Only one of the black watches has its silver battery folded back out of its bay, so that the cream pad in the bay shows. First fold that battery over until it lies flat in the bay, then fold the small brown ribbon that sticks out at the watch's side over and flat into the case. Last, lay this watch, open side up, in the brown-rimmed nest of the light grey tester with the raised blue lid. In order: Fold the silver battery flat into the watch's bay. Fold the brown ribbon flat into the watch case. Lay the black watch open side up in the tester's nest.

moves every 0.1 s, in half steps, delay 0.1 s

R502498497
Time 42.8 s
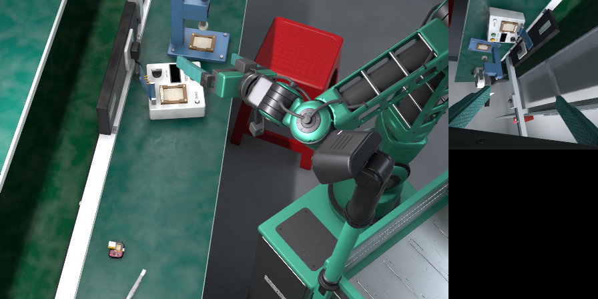C558 R507802499451545575413467463128e624728457

R495504494498500503500
R485510490493500507500
R468524480485502514500
R449538469476504524491
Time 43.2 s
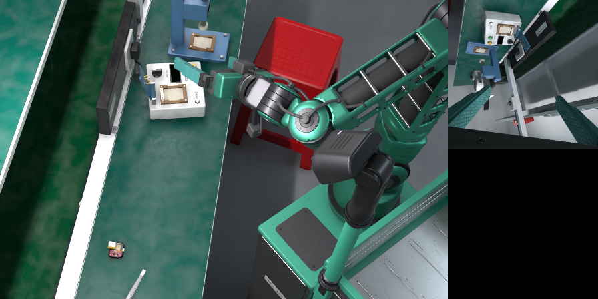C558 R504805497449547573415460466128e622728457

R435554457467508530500
R425566447459510535480
R425570443454510534500
R429572438451510534476
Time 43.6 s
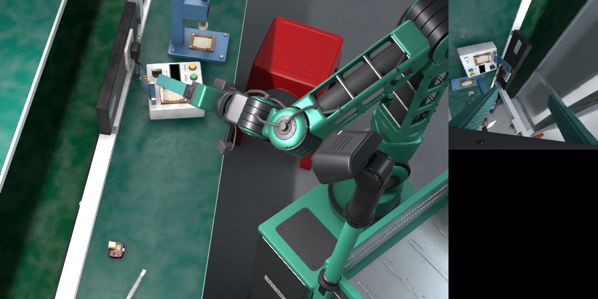C558 R488818486442553562426434488099e608727456

R437570436451512532500
R441574434448514529478
R448572434447516526500
R451570434448518525484
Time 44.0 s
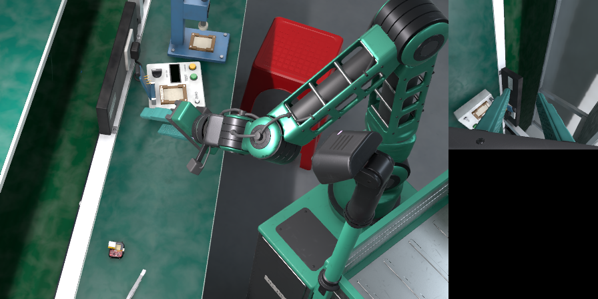C558 R475834473436561547443421524052e595728454

R457570433448520522500
R461572431446520518494
R467570433445522515500
R472568436446526511500
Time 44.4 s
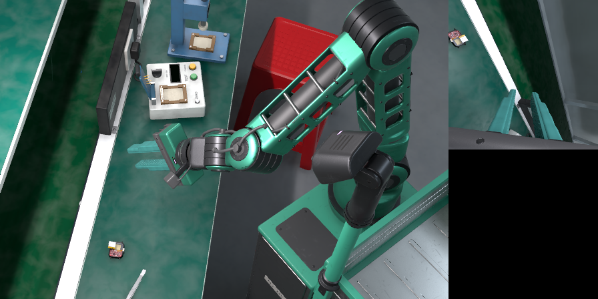C558 R467850459434567533461432562030e581731453

R475566434447528507500
R478566433447528502500
R480562437448530500500
R484560440450530499500
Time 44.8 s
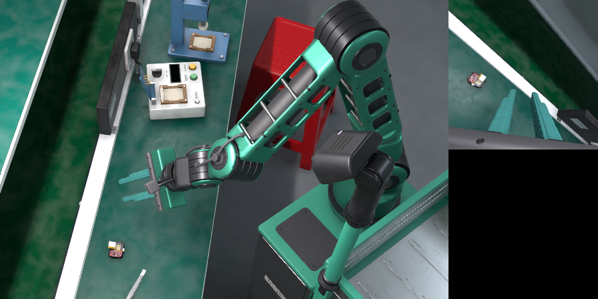C558 R462864445438576519481461590030e569735453

R487554442455528498500
R490546449462526498500
R491538457467522499500
R496528468474518499500
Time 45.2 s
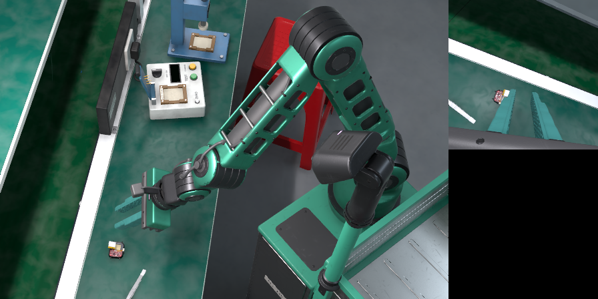C558 R459875434442581508500490600030e560739454

R497520476481512499500
R500512483490508500500
R500508490494504501500
hold
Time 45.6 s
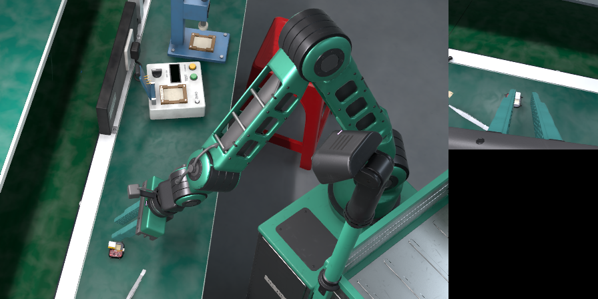C558 R458878431443582504507500600030e557741454

hold
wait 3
R502498497
R503498495
hold
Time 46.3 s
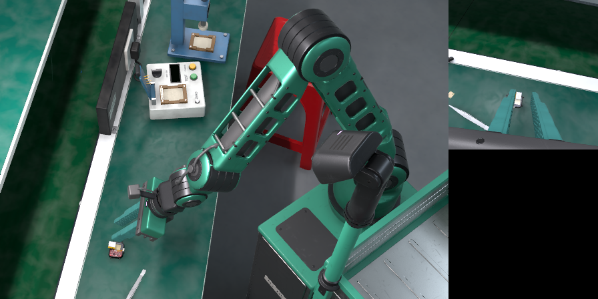C558 R458878431442582504507500600030e557740454

hold
R500500497500500497497
R495506497499500484497
R491514496498500472500
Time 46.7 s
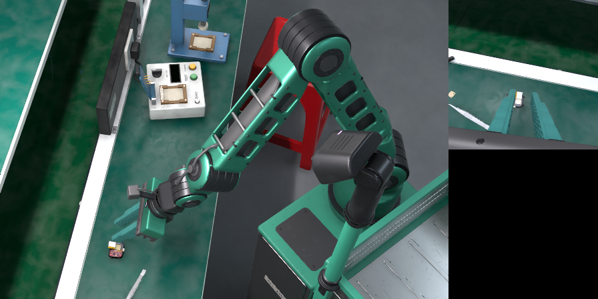C558 R458879430446584504507500600030e556741454

R490518498498500464500
R490516498496500463500e446532514
R490516498496500463500
R491516496498500464500
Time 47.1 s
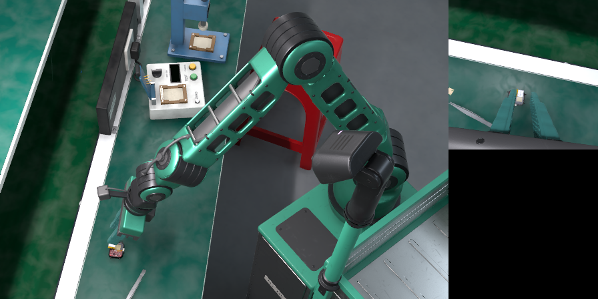C558 R455883430471596502507500600027e547746455

R491516496497500466500
R489514495495500465500
R490514498496500463500
R491512496498500464500
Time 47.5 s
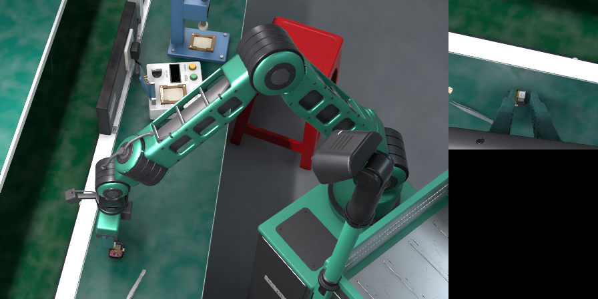C558 R453886430497600500507500600027e535756455

R492512494498500464500
R493512495497500469500
R495516497498500474500
R498514499498500482500
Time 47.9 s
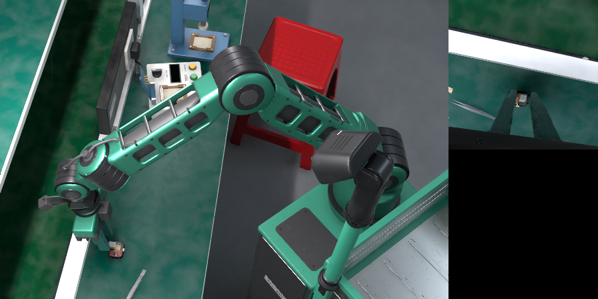C558 R451889429520598499507500600027e523768452

R501508496
hold
hold
hold
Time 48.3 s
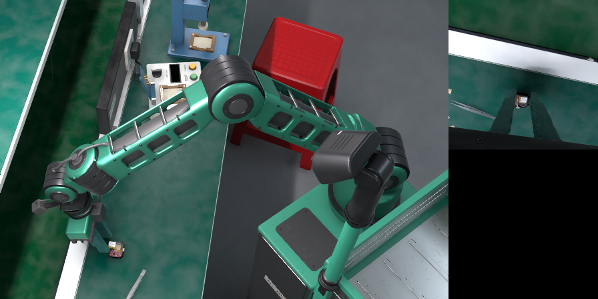C558 R451890429524597498507500600027e521770452

R503504500
R502510501
R502512501
R503510500
R506508499
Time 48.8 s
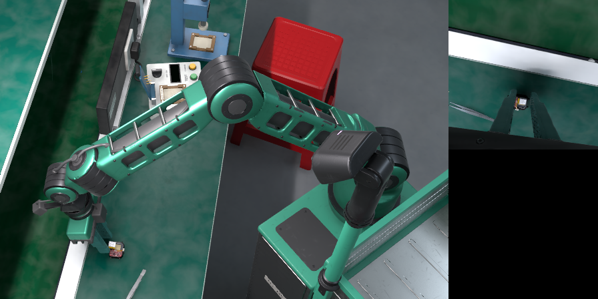C558 R451893429524597498507500600027e520771452

R504506498
hold
R501500498
R501500498501500498497
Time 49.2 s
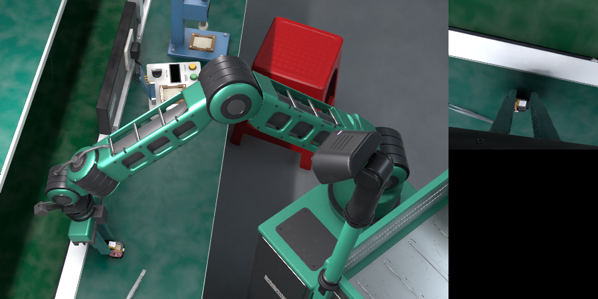C558 R452894429524597498507500600027e520771452

hold
R501498498500500500500
R503498500500500500497
R503498500500500500497
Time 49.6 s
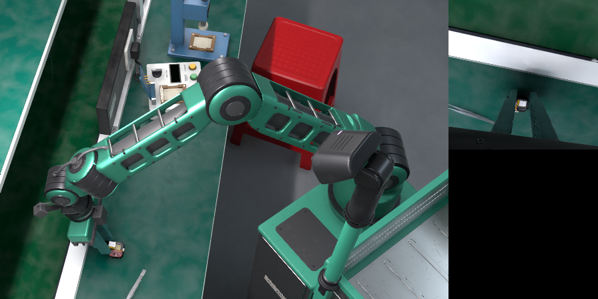C558 R452894429524597498507500600023e520772452

R501500498500500500497
R501498498500500500497
R501498498500500500497
R501498498500500500497
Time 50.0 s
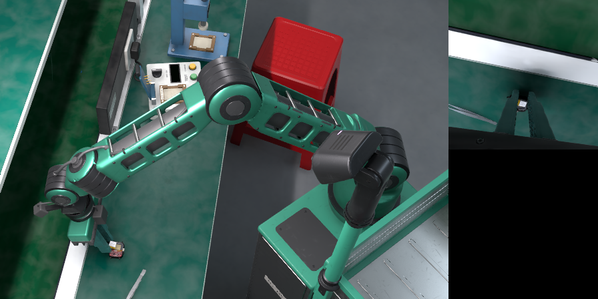C558 R452894429524597498507500600017e520772452

hold
R501500498500500500497
hold
R501498498500500503497
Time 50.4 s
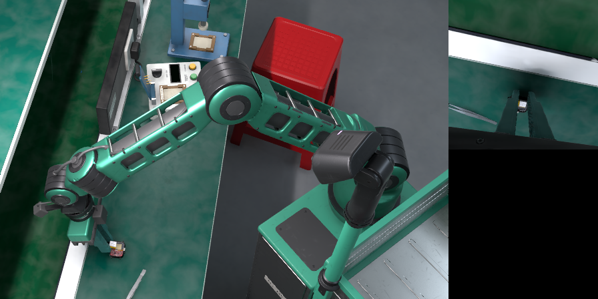C558 R452894429525597498507500600017e520772452

R501498498502500511500
R501496498502500518500
R503494500503500527500
R503494500503502534500
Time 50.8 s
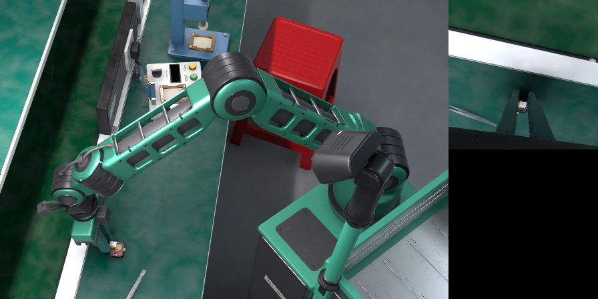C558 R452894429515599499507500600017e525766454

R504494498502500536500
R504494498503500534500
R504494498505500535500
R504494498504500537500
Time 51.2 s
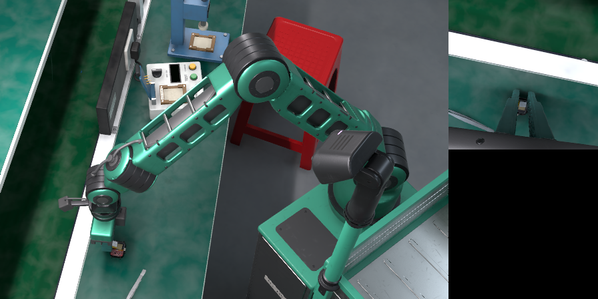C558 R452893429489599501507500600017e535755455

R504494498502500536500
R504496498503500534500
R505496496503500534500
R505496496505500535500
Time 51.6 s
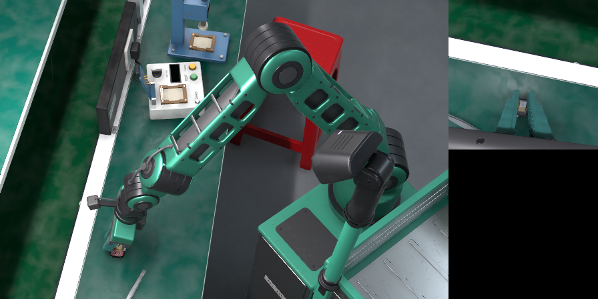C558 R452891429462593503507500600017e543749454

R507496497505500535500
R507498497503500534500
R506498499503500534500
R506500499503500534500
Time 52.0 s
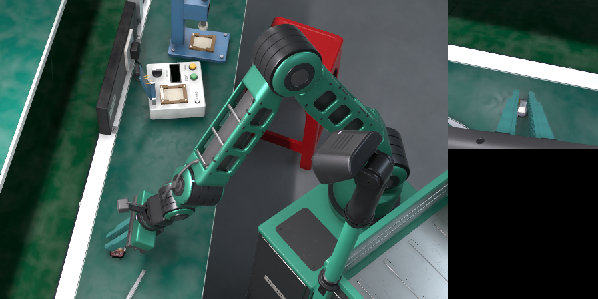C558 R453890429439579504507500600017e545748449

R507500497503500534500
R507500497503500534500
R507502497503502534500
R505502496504500532511
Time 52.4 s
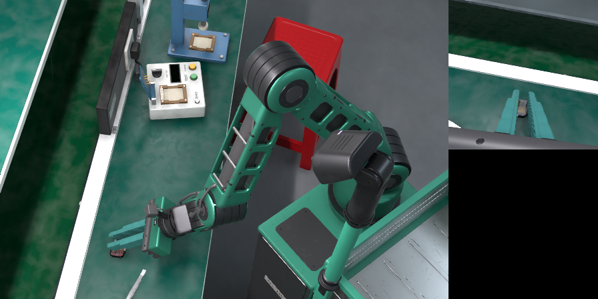C558 R455890429420560505507501600017e538755439

R505502493503500520500
hold
hold
hold
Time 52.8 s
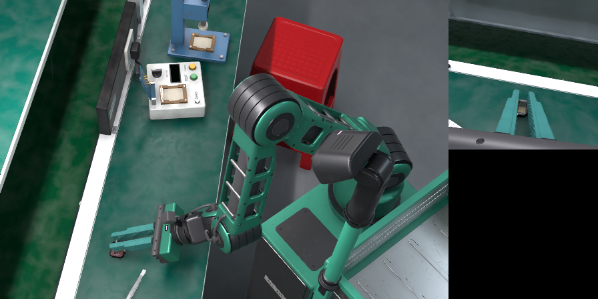C558 R455890429414550506507501600028e535760432

hold
R500500500501500498500
R500504500500500486500
R498506499498500472500
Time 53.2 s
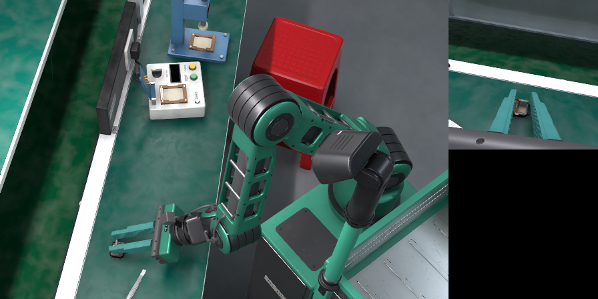C558 R455890429415552507508500600028e536758435

R500504497496500463500
R498502496496498463500
R498502496496498463500
R500504497495500462500
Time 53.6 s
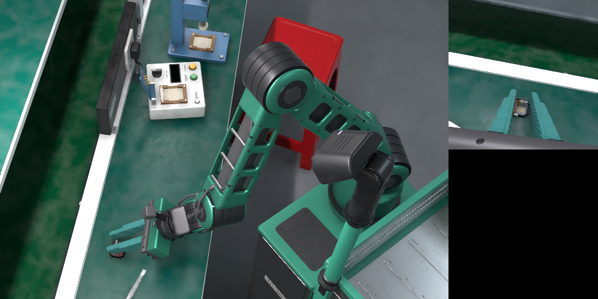C558 R454891429430571506508499600028e543750448

R501502498495500462500
R501502498496498463500
R500500497496498463500
R500500497496500463500
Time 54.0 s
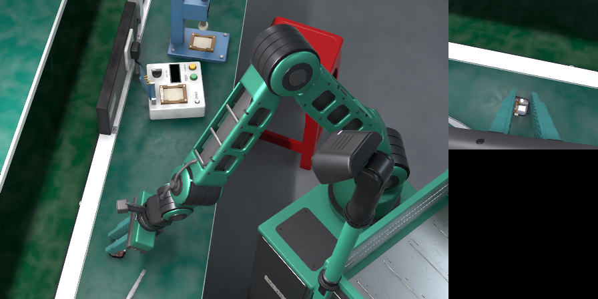C558 R454892429452588503507500600028e544749453

R501500498496500463500
R501500498498500462500
R501500498496500463500
R501498498497500466500
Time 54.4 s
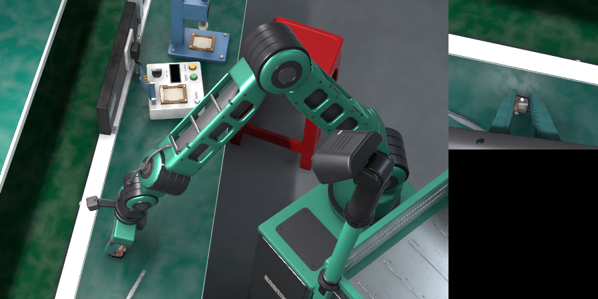C558 R454892429478598502507500600028e538753456

R502498501498502479500
hold
hold
hold
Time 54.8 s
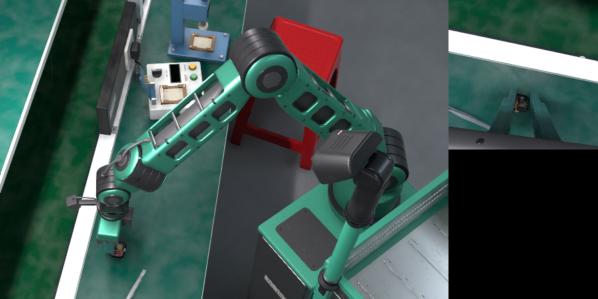C558 R454892429490600500508501600028e535756456

R504498498500508500500
R507498500500514500497
R507498500502510501500
hold
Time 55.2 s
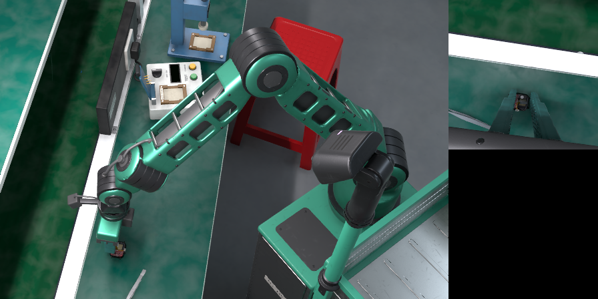C558 R454892429490600501514500599027e535755456

R502498497500500500497
R501500498500500500497
R501500498500500500497
R501498498500500500497
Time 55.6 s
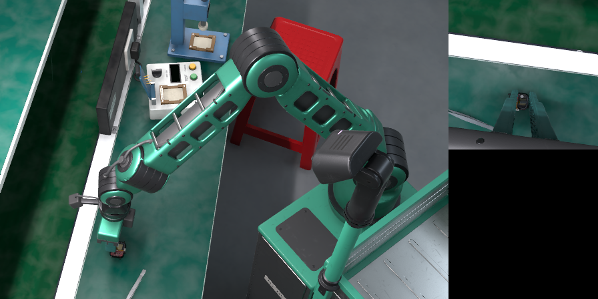C558 R455892429490600501514500599021e535755456

R500498500500500500497
R501498498500500500497
hold
R501498498500500500497
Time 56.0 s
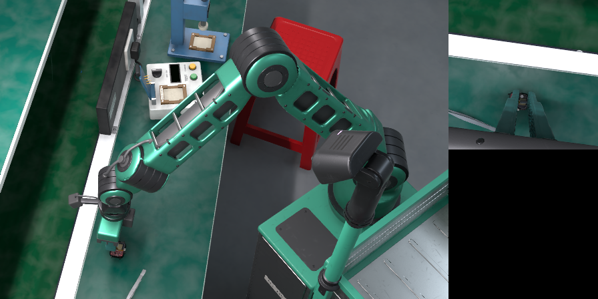C558 R455892429490600501514500599017e535755456

hold
R501498498502500501497
R502498497503500510500
R502498497503500520500
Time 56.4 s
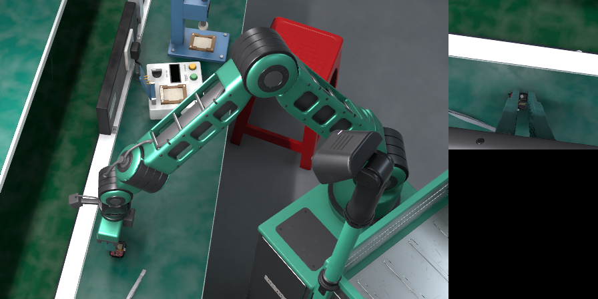C558 R455892429488599502515500599017e536754456

R504498498505500528500
R504498498505500535500
R507496497505500538500
R507498497508500537500
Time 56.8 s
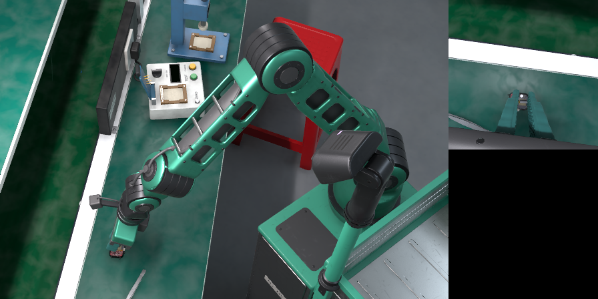C558 R455891429464593505514501599017e543749454

R505498496508500537500
R505498496505500538500
R507500497505500538500
R506500499508502537497
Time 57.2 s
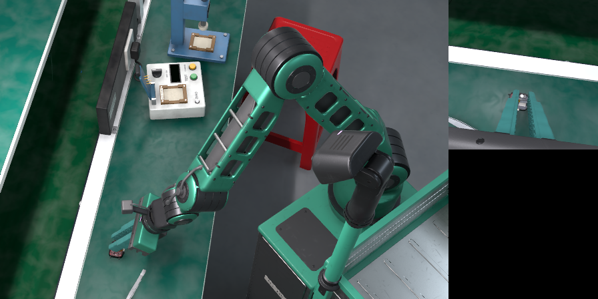C558 R456891429439579508514501599017e545748448

R507500497508502537500
R507500497506500536500
R506500499507500539500
R504500498506500536500
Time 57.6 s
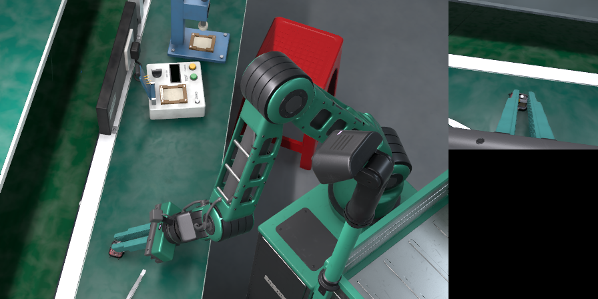C558 R457891429420559512515500599017e538756435

R503500495504500522500
R502500497
hold
hold
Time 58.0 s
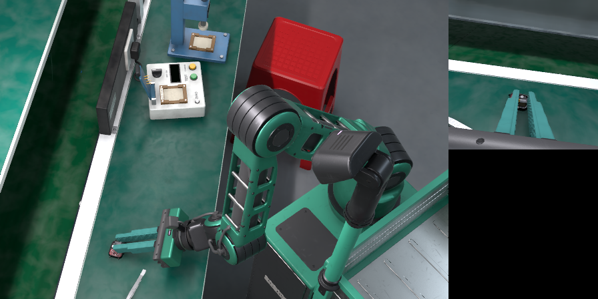C558 R457891429415550512514501599017e535762427

R501500498502500501500
hold
R504500498500500500509
hold
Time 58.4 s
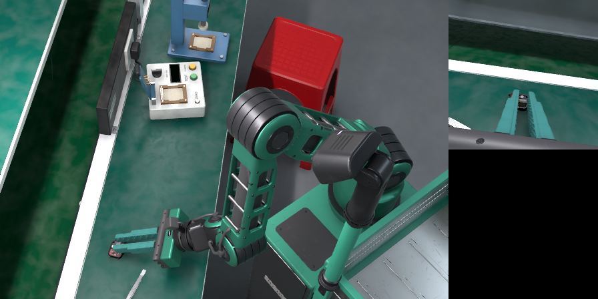C558 R457891429414550512514500599017e534763426

hold
R501498498
hold
hold
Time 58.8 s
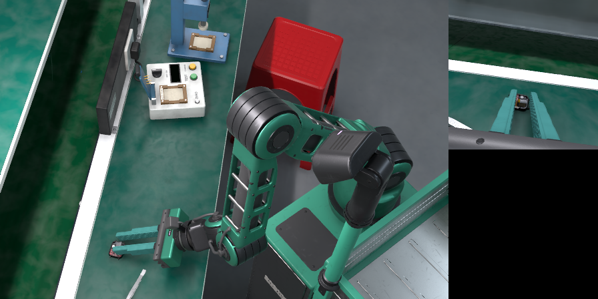C558 R457891429414550512514500599026e535762426

R501498498501502496500
R497496500498502486500
R497492500498500479500
R497490500497498476500
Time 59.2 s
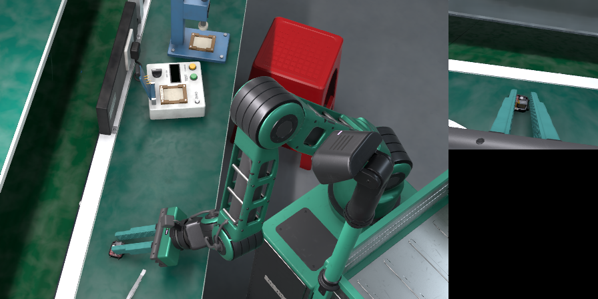C558 R457890430419557513516500599026e538757434

R498492499495498479500
R501494508496500485500
R504496512498500489500
R506500516
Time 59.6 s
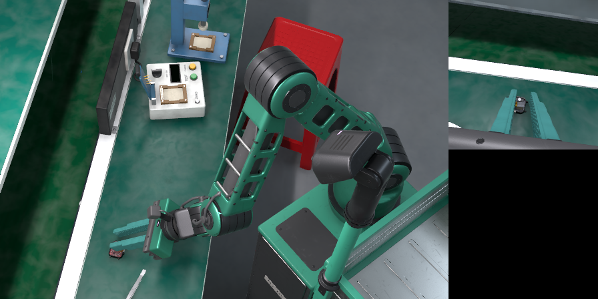C558 R456889431426567511515500599026e543751443

R506506512501498496500
R509510504
R510510500
R507512497
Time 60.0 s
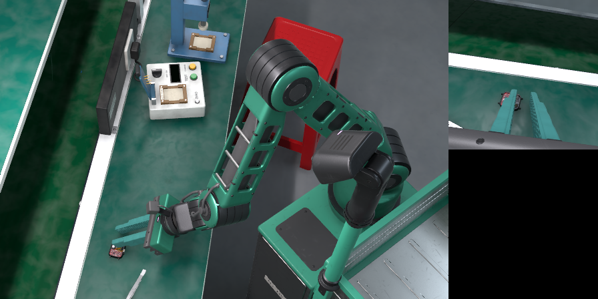C558 R458891433427568510514500599026e543751444

R504510498
R504510498
hold
R501504498
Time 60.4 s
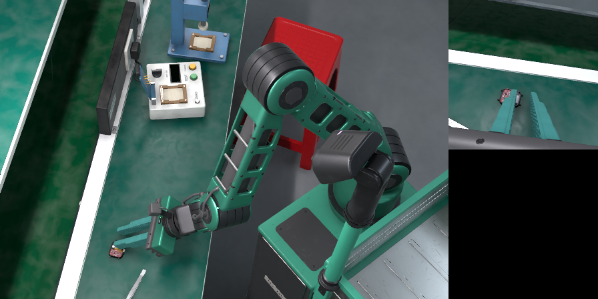C558 R458893433427568510514500599026e541752443

R503504500
hold
R503504500
hold
hold
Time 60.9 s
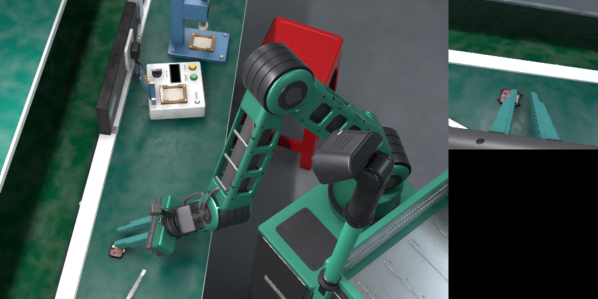C558 R458893433427568510514500599026e541752444

hold
R502496497498504496520
R502488497493508493500
R502486497486516488500
R501490498478524482500
R502498494473530479500
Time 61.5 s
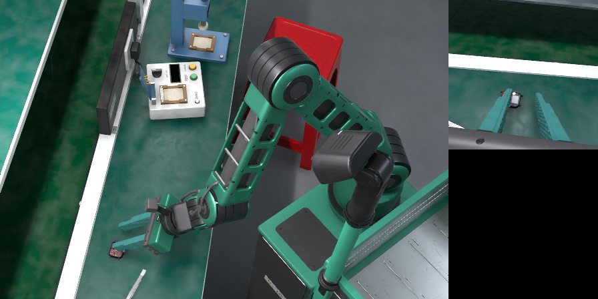C558 R458891433433573511523506597046e545748447

R502500494468534475500
R503500492468536473500
R502498494466536471500
R502500490467536474500
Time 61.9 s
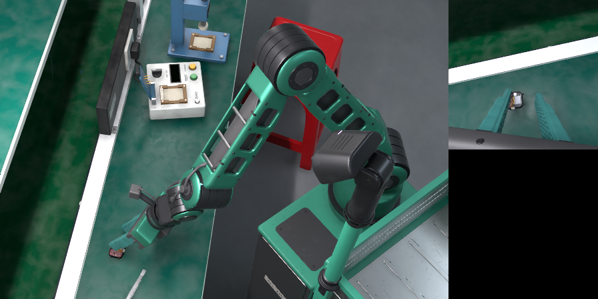C558 R459891432451587508550520584046e546747454

R503500492467536474500
R502498490466536471500
R501498491466536471500
R502498490467536474500
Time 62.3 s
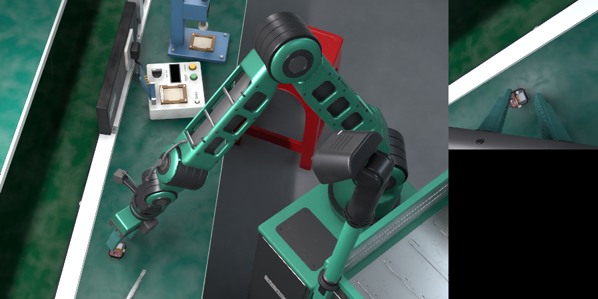C558 R459891430470595497575526561046e544748462

R501496491467534474500
R501496488467534474500
R498496489465536473500
R500494486467536474500
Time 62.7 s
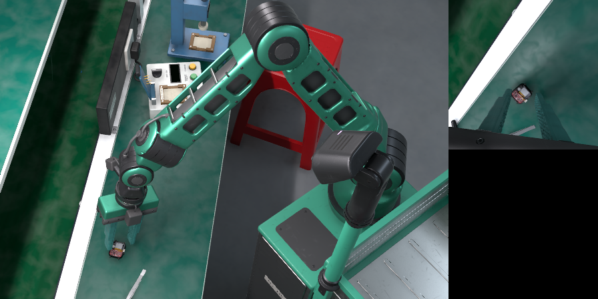C558 R459890428486597479592520533046e539753473

R498494489467536474500
R498494486467536474500
R498494489467536474500
R498494489469530478500
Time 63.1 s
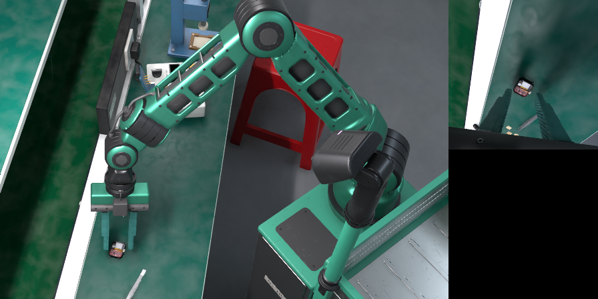C558 R458889426496591459600505502046e535760488

R497498490475526483500
R499506492484518489500
R499510494492508494500
R502506497497502498500
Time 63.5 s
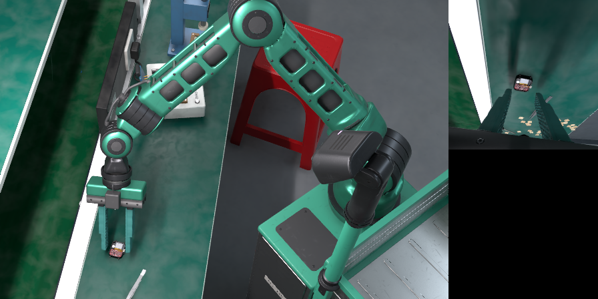C558 R458890424499584446599493486046e533766497

hold
R501498498
hold
R501500498500502500497
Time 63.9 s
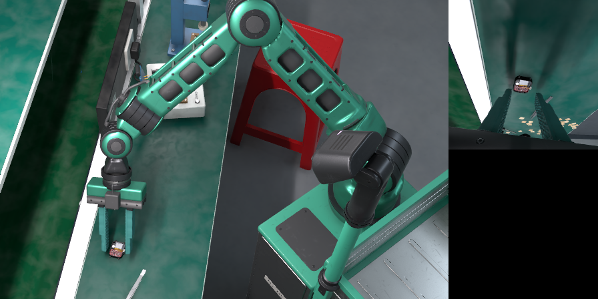C558 R458890424499584445599492485046e532766497

R498506499500508500496
R497510500500514500500
R497512500500512500500
R498510499500506500500
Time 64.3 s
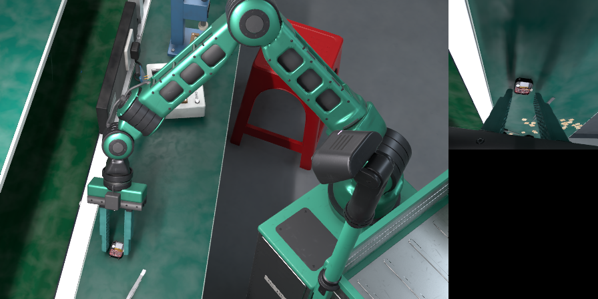C558 R457892424495584445597491479042e532767498

hold
hold
R503498500502500501497
R501500498502500501496
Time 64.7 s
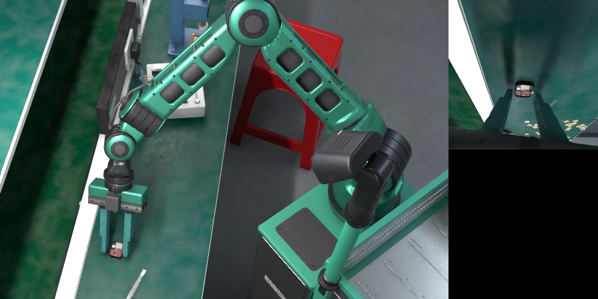C558 R457893424495584445597491478042e532767498

hold
R500498500
R500498500500502500497
R501498498
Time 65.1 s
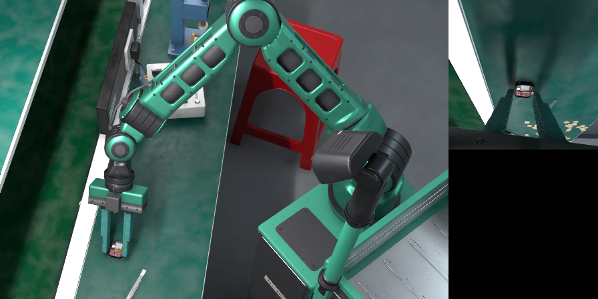C558 R457893424494584446597492477036e532767498

R501498498498500499500
R501498498499500494500
R500498500498500489500
R501496498496498488500
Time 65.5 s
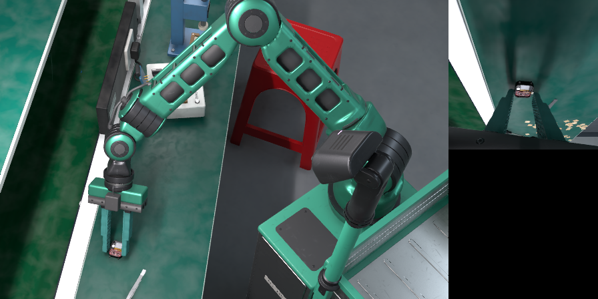C558 R457893424497584445597489477036e531768498

R500496500496500488500
R501496498499500492497
R502498497500500497496
hold
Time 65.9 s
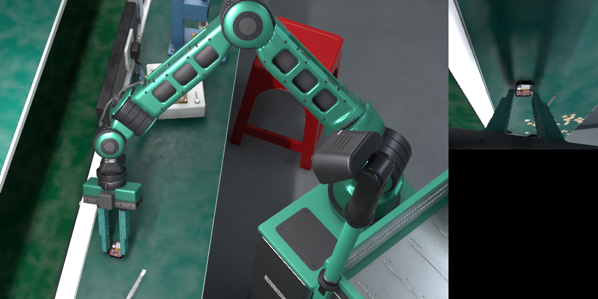C558 R457893425503583444596481477034e529771499

R501500498500500500497
hold
R501498498500500500497
R501498498
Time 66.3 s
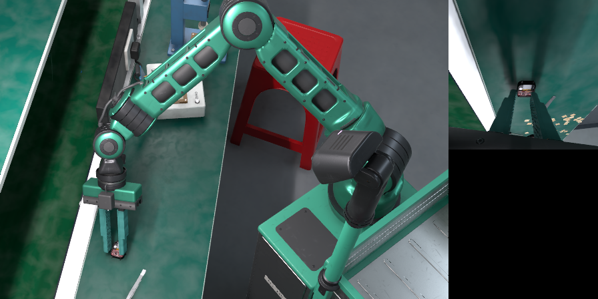C558 R457893424503582444596481477024e529771499

R503500500500500500497
hold
R501498498
R501500498
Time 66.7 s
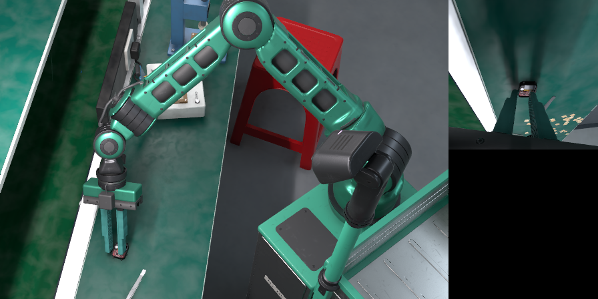C558 R457893425503582443596481477022e529771499

R500502500
R500504500
R500504500500500500497
hold
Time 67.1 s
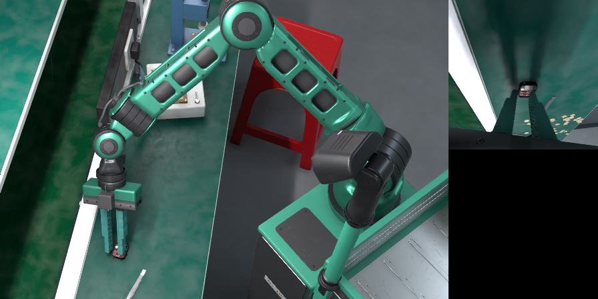C558 R457893425503582443596481478022e529772500

R500502500
R500500500
R500500500502500501528
R501498498
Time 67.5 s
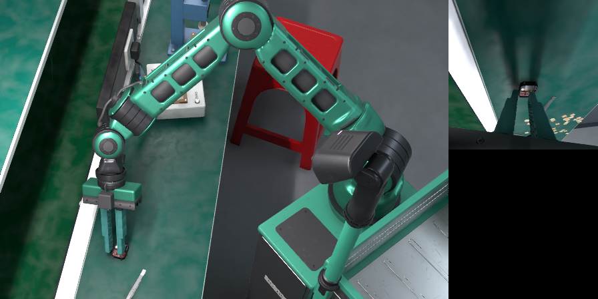C558 R457893425503582443596481478019e529772500

hold
hold
hold
R504498501499500509500
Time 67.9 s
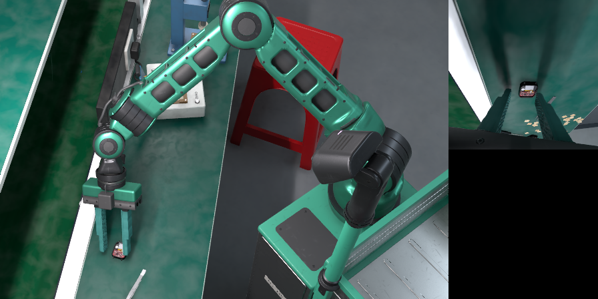C558 R457893425503582443596481478048e529771499

R509498501498502520500
R512498501497502525500
R511498498497500525500
R507502500497500518500
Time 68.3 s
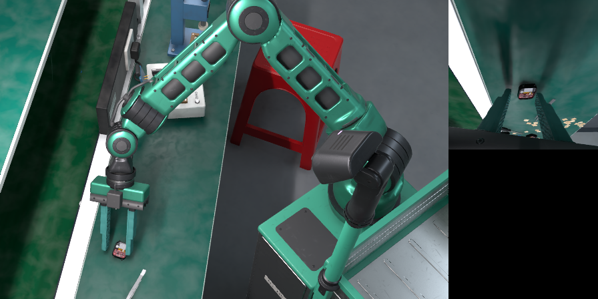C558 R458893425491581442597494477048e535767502

R504506498499500509500
R503506500
hold
hold
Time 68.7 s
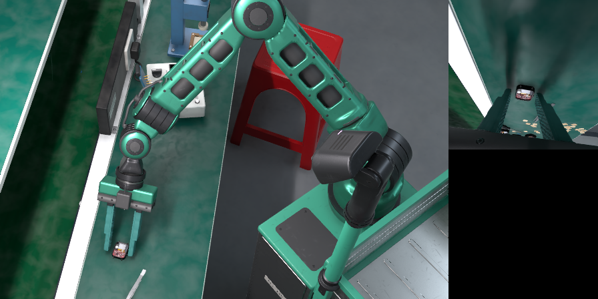C558 R459894425486580441597500477048e535767502

R501500498
hold
hold
R500496497
R501494496500502500496
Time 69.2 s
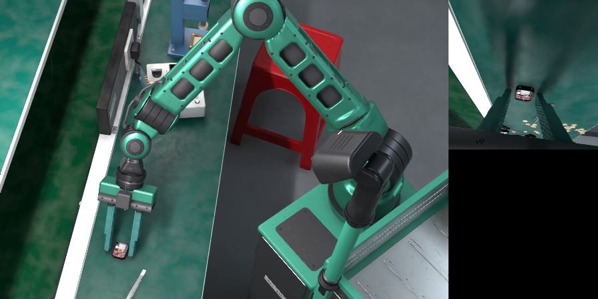C558 R459894425486580441597500477048e535767502

hold
hold
hold
R500498497500500500496
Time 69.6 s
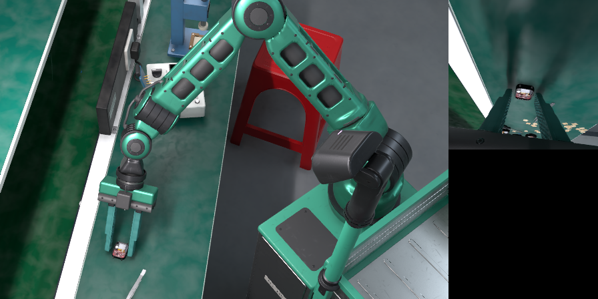C558 R459894425486580441597500476044e535766502

hold
R501498498500500500496
hold
R501498498500500500496
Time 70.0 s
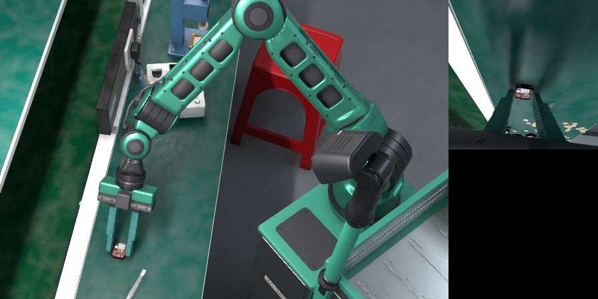C558 R459894425486580441597500476037e535766502

hold
R501498498500500500496
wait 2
R503492500
R504482501
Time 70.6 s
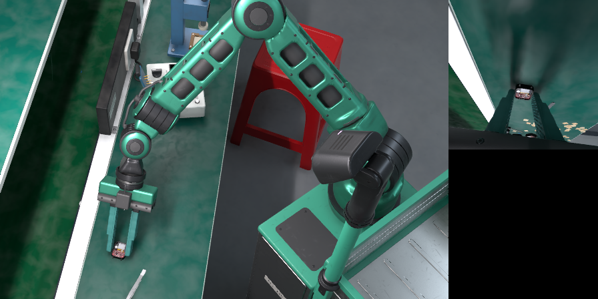C558 R459893425486580441597500476034e535766502

R505466506
R510454514500502500500
R517444531500510500500
R523440550500520500500
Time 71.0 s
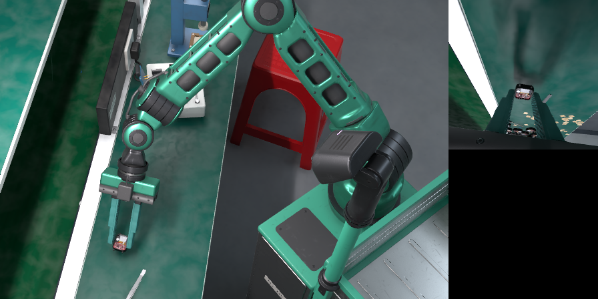C558 R461884429484580442596500473034e543760503

R531440568500528500500
R537446580500534500500
R541454588500534500500
R542462593500534500500
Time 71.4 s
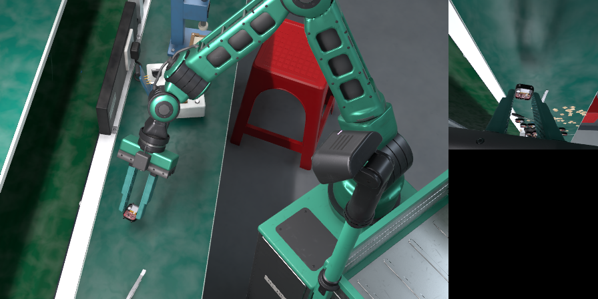C558 R468873446470580447587500451034e563746503

R542470593500532500500
R544472597500534500500
R541478595500532500500
R544482597500532500500
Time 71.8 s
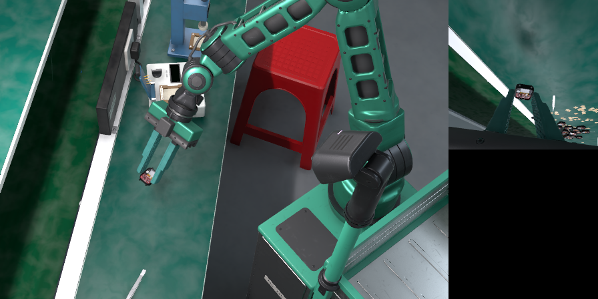C558 R477867467458580456572500431034e581738498

R545484600500532500500
R543488596500530500500
R543490599500532500500
R545494603500532500500
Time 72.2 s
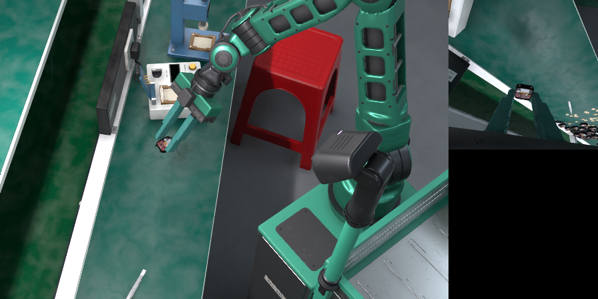C558 R486865490448579468553500415034e592734493

R544496601500530500500
R542500600501530498500
R540504599501530498500
R542508600500528500500
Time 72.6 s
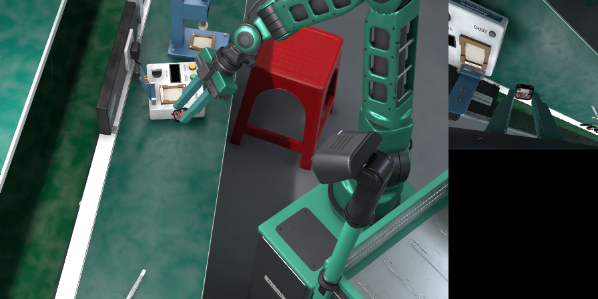C558 R495865512443580480532500405034e597733492

R538510595502526501500
R534512585502524501500
R528514571501518498500
R519514553501512498500
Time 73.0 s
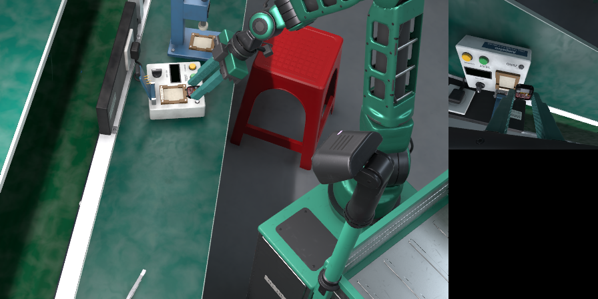C558 R502869531440579490516500401034e600734498

R512510535500510500500
R509504521
R506500509502502501500
hold
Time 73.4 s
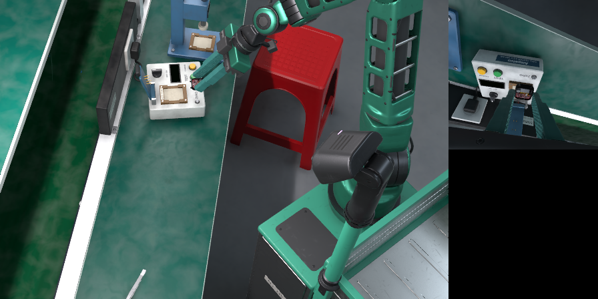C558 R503870537440579493512500401034e600735500

hold
hold
R478506497
R453514497
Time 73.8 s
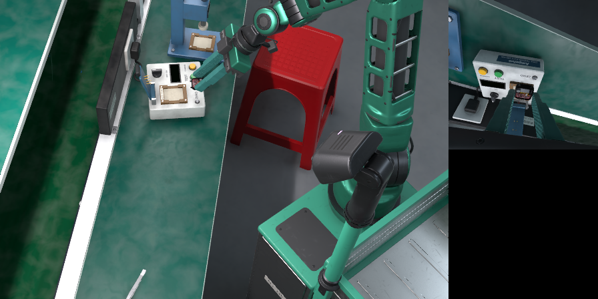C558 R501871537439579493512500401034e599736502

R442516499
R445514498
R455516498
R466516496
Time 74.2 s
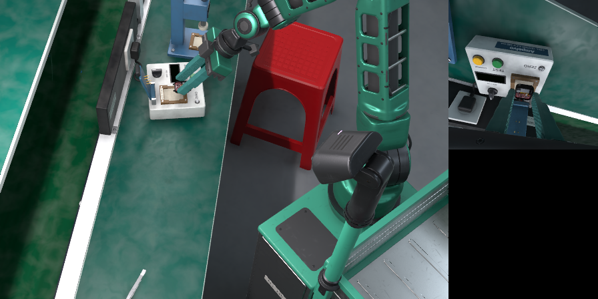C558 R490875536440579493512500401034e593740509

R480514498e479530551
R490514498
R498512499
R500510497
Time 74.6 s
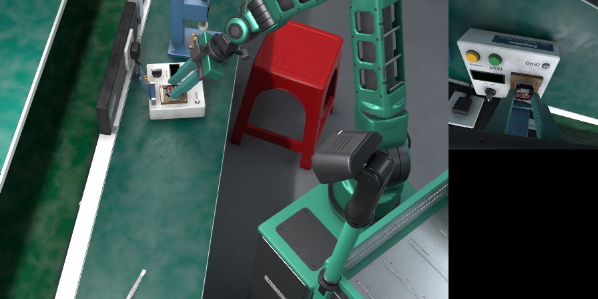C558 R486879536440579493512500401034e591742513

R501506498
R501504498
R501502498
hold
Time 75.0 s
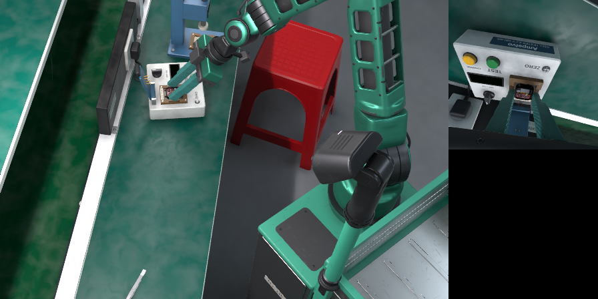C558 R486881536439579493512500401034e590743514

hold
R503498500500500500522
hold
hold
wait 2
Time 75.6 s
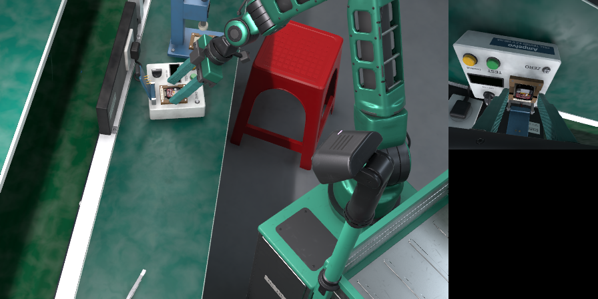C558 R486881536440579493512500401056e590743514

hold
R501492498
R504482498
R508468499
R513456499
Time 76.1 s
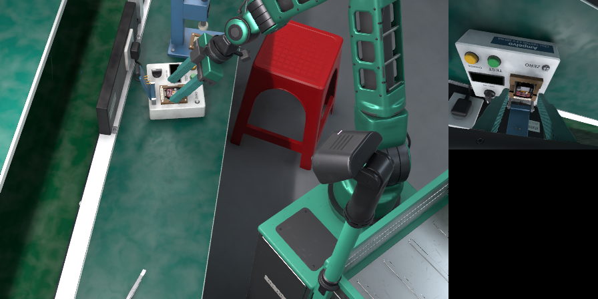C558 R487877536440579493511500401056e592741512

R522446501
R530434502
R533430501
R532432500
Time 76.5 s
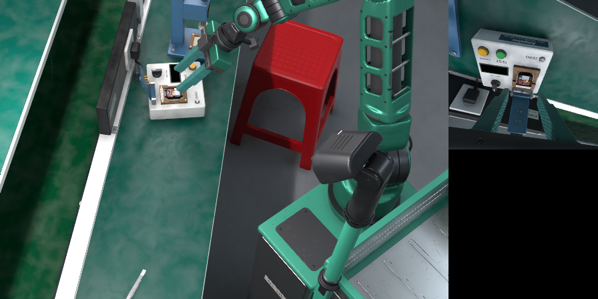C558 R493865537440579493511500401056e598735500

R529440501
R523452502
R516466501
R508482499
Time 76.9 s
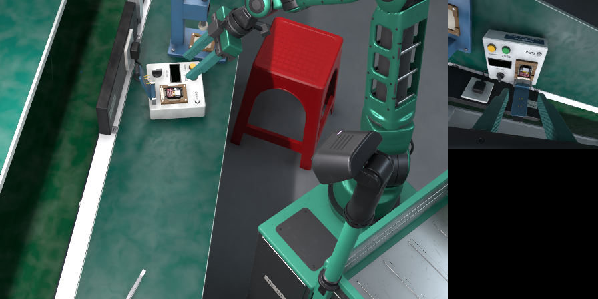C558 R498854537440579493511500401056e601732490

hold
hold
hold
R501498498
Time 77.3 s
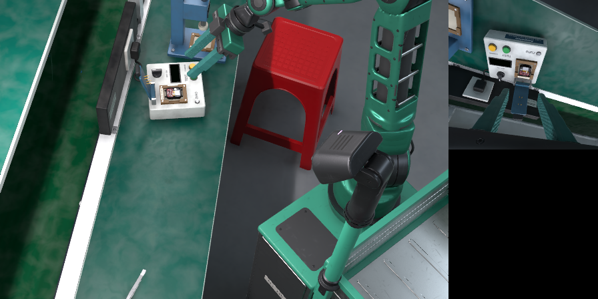C558 R498854537440579493512500401056e602731490

hold
hold
hold
hold
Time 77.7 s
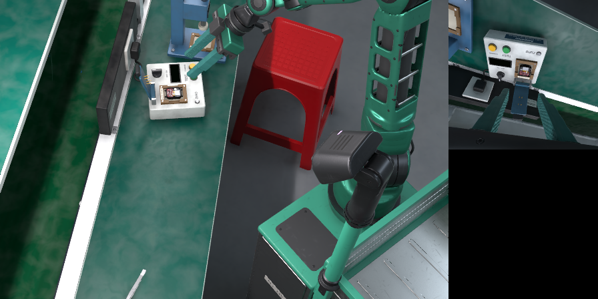C558 R498854537440579493512500401056e602732490

hold
hold
hold
hold
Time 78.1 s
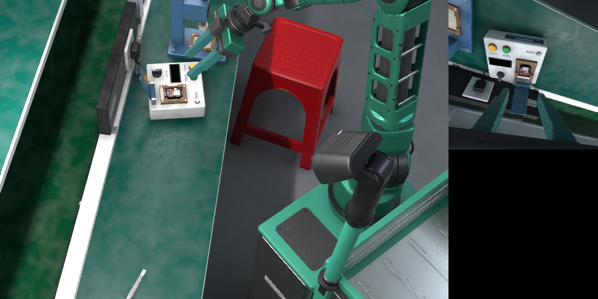C558 R498854537440579493512500401056e602732490

done
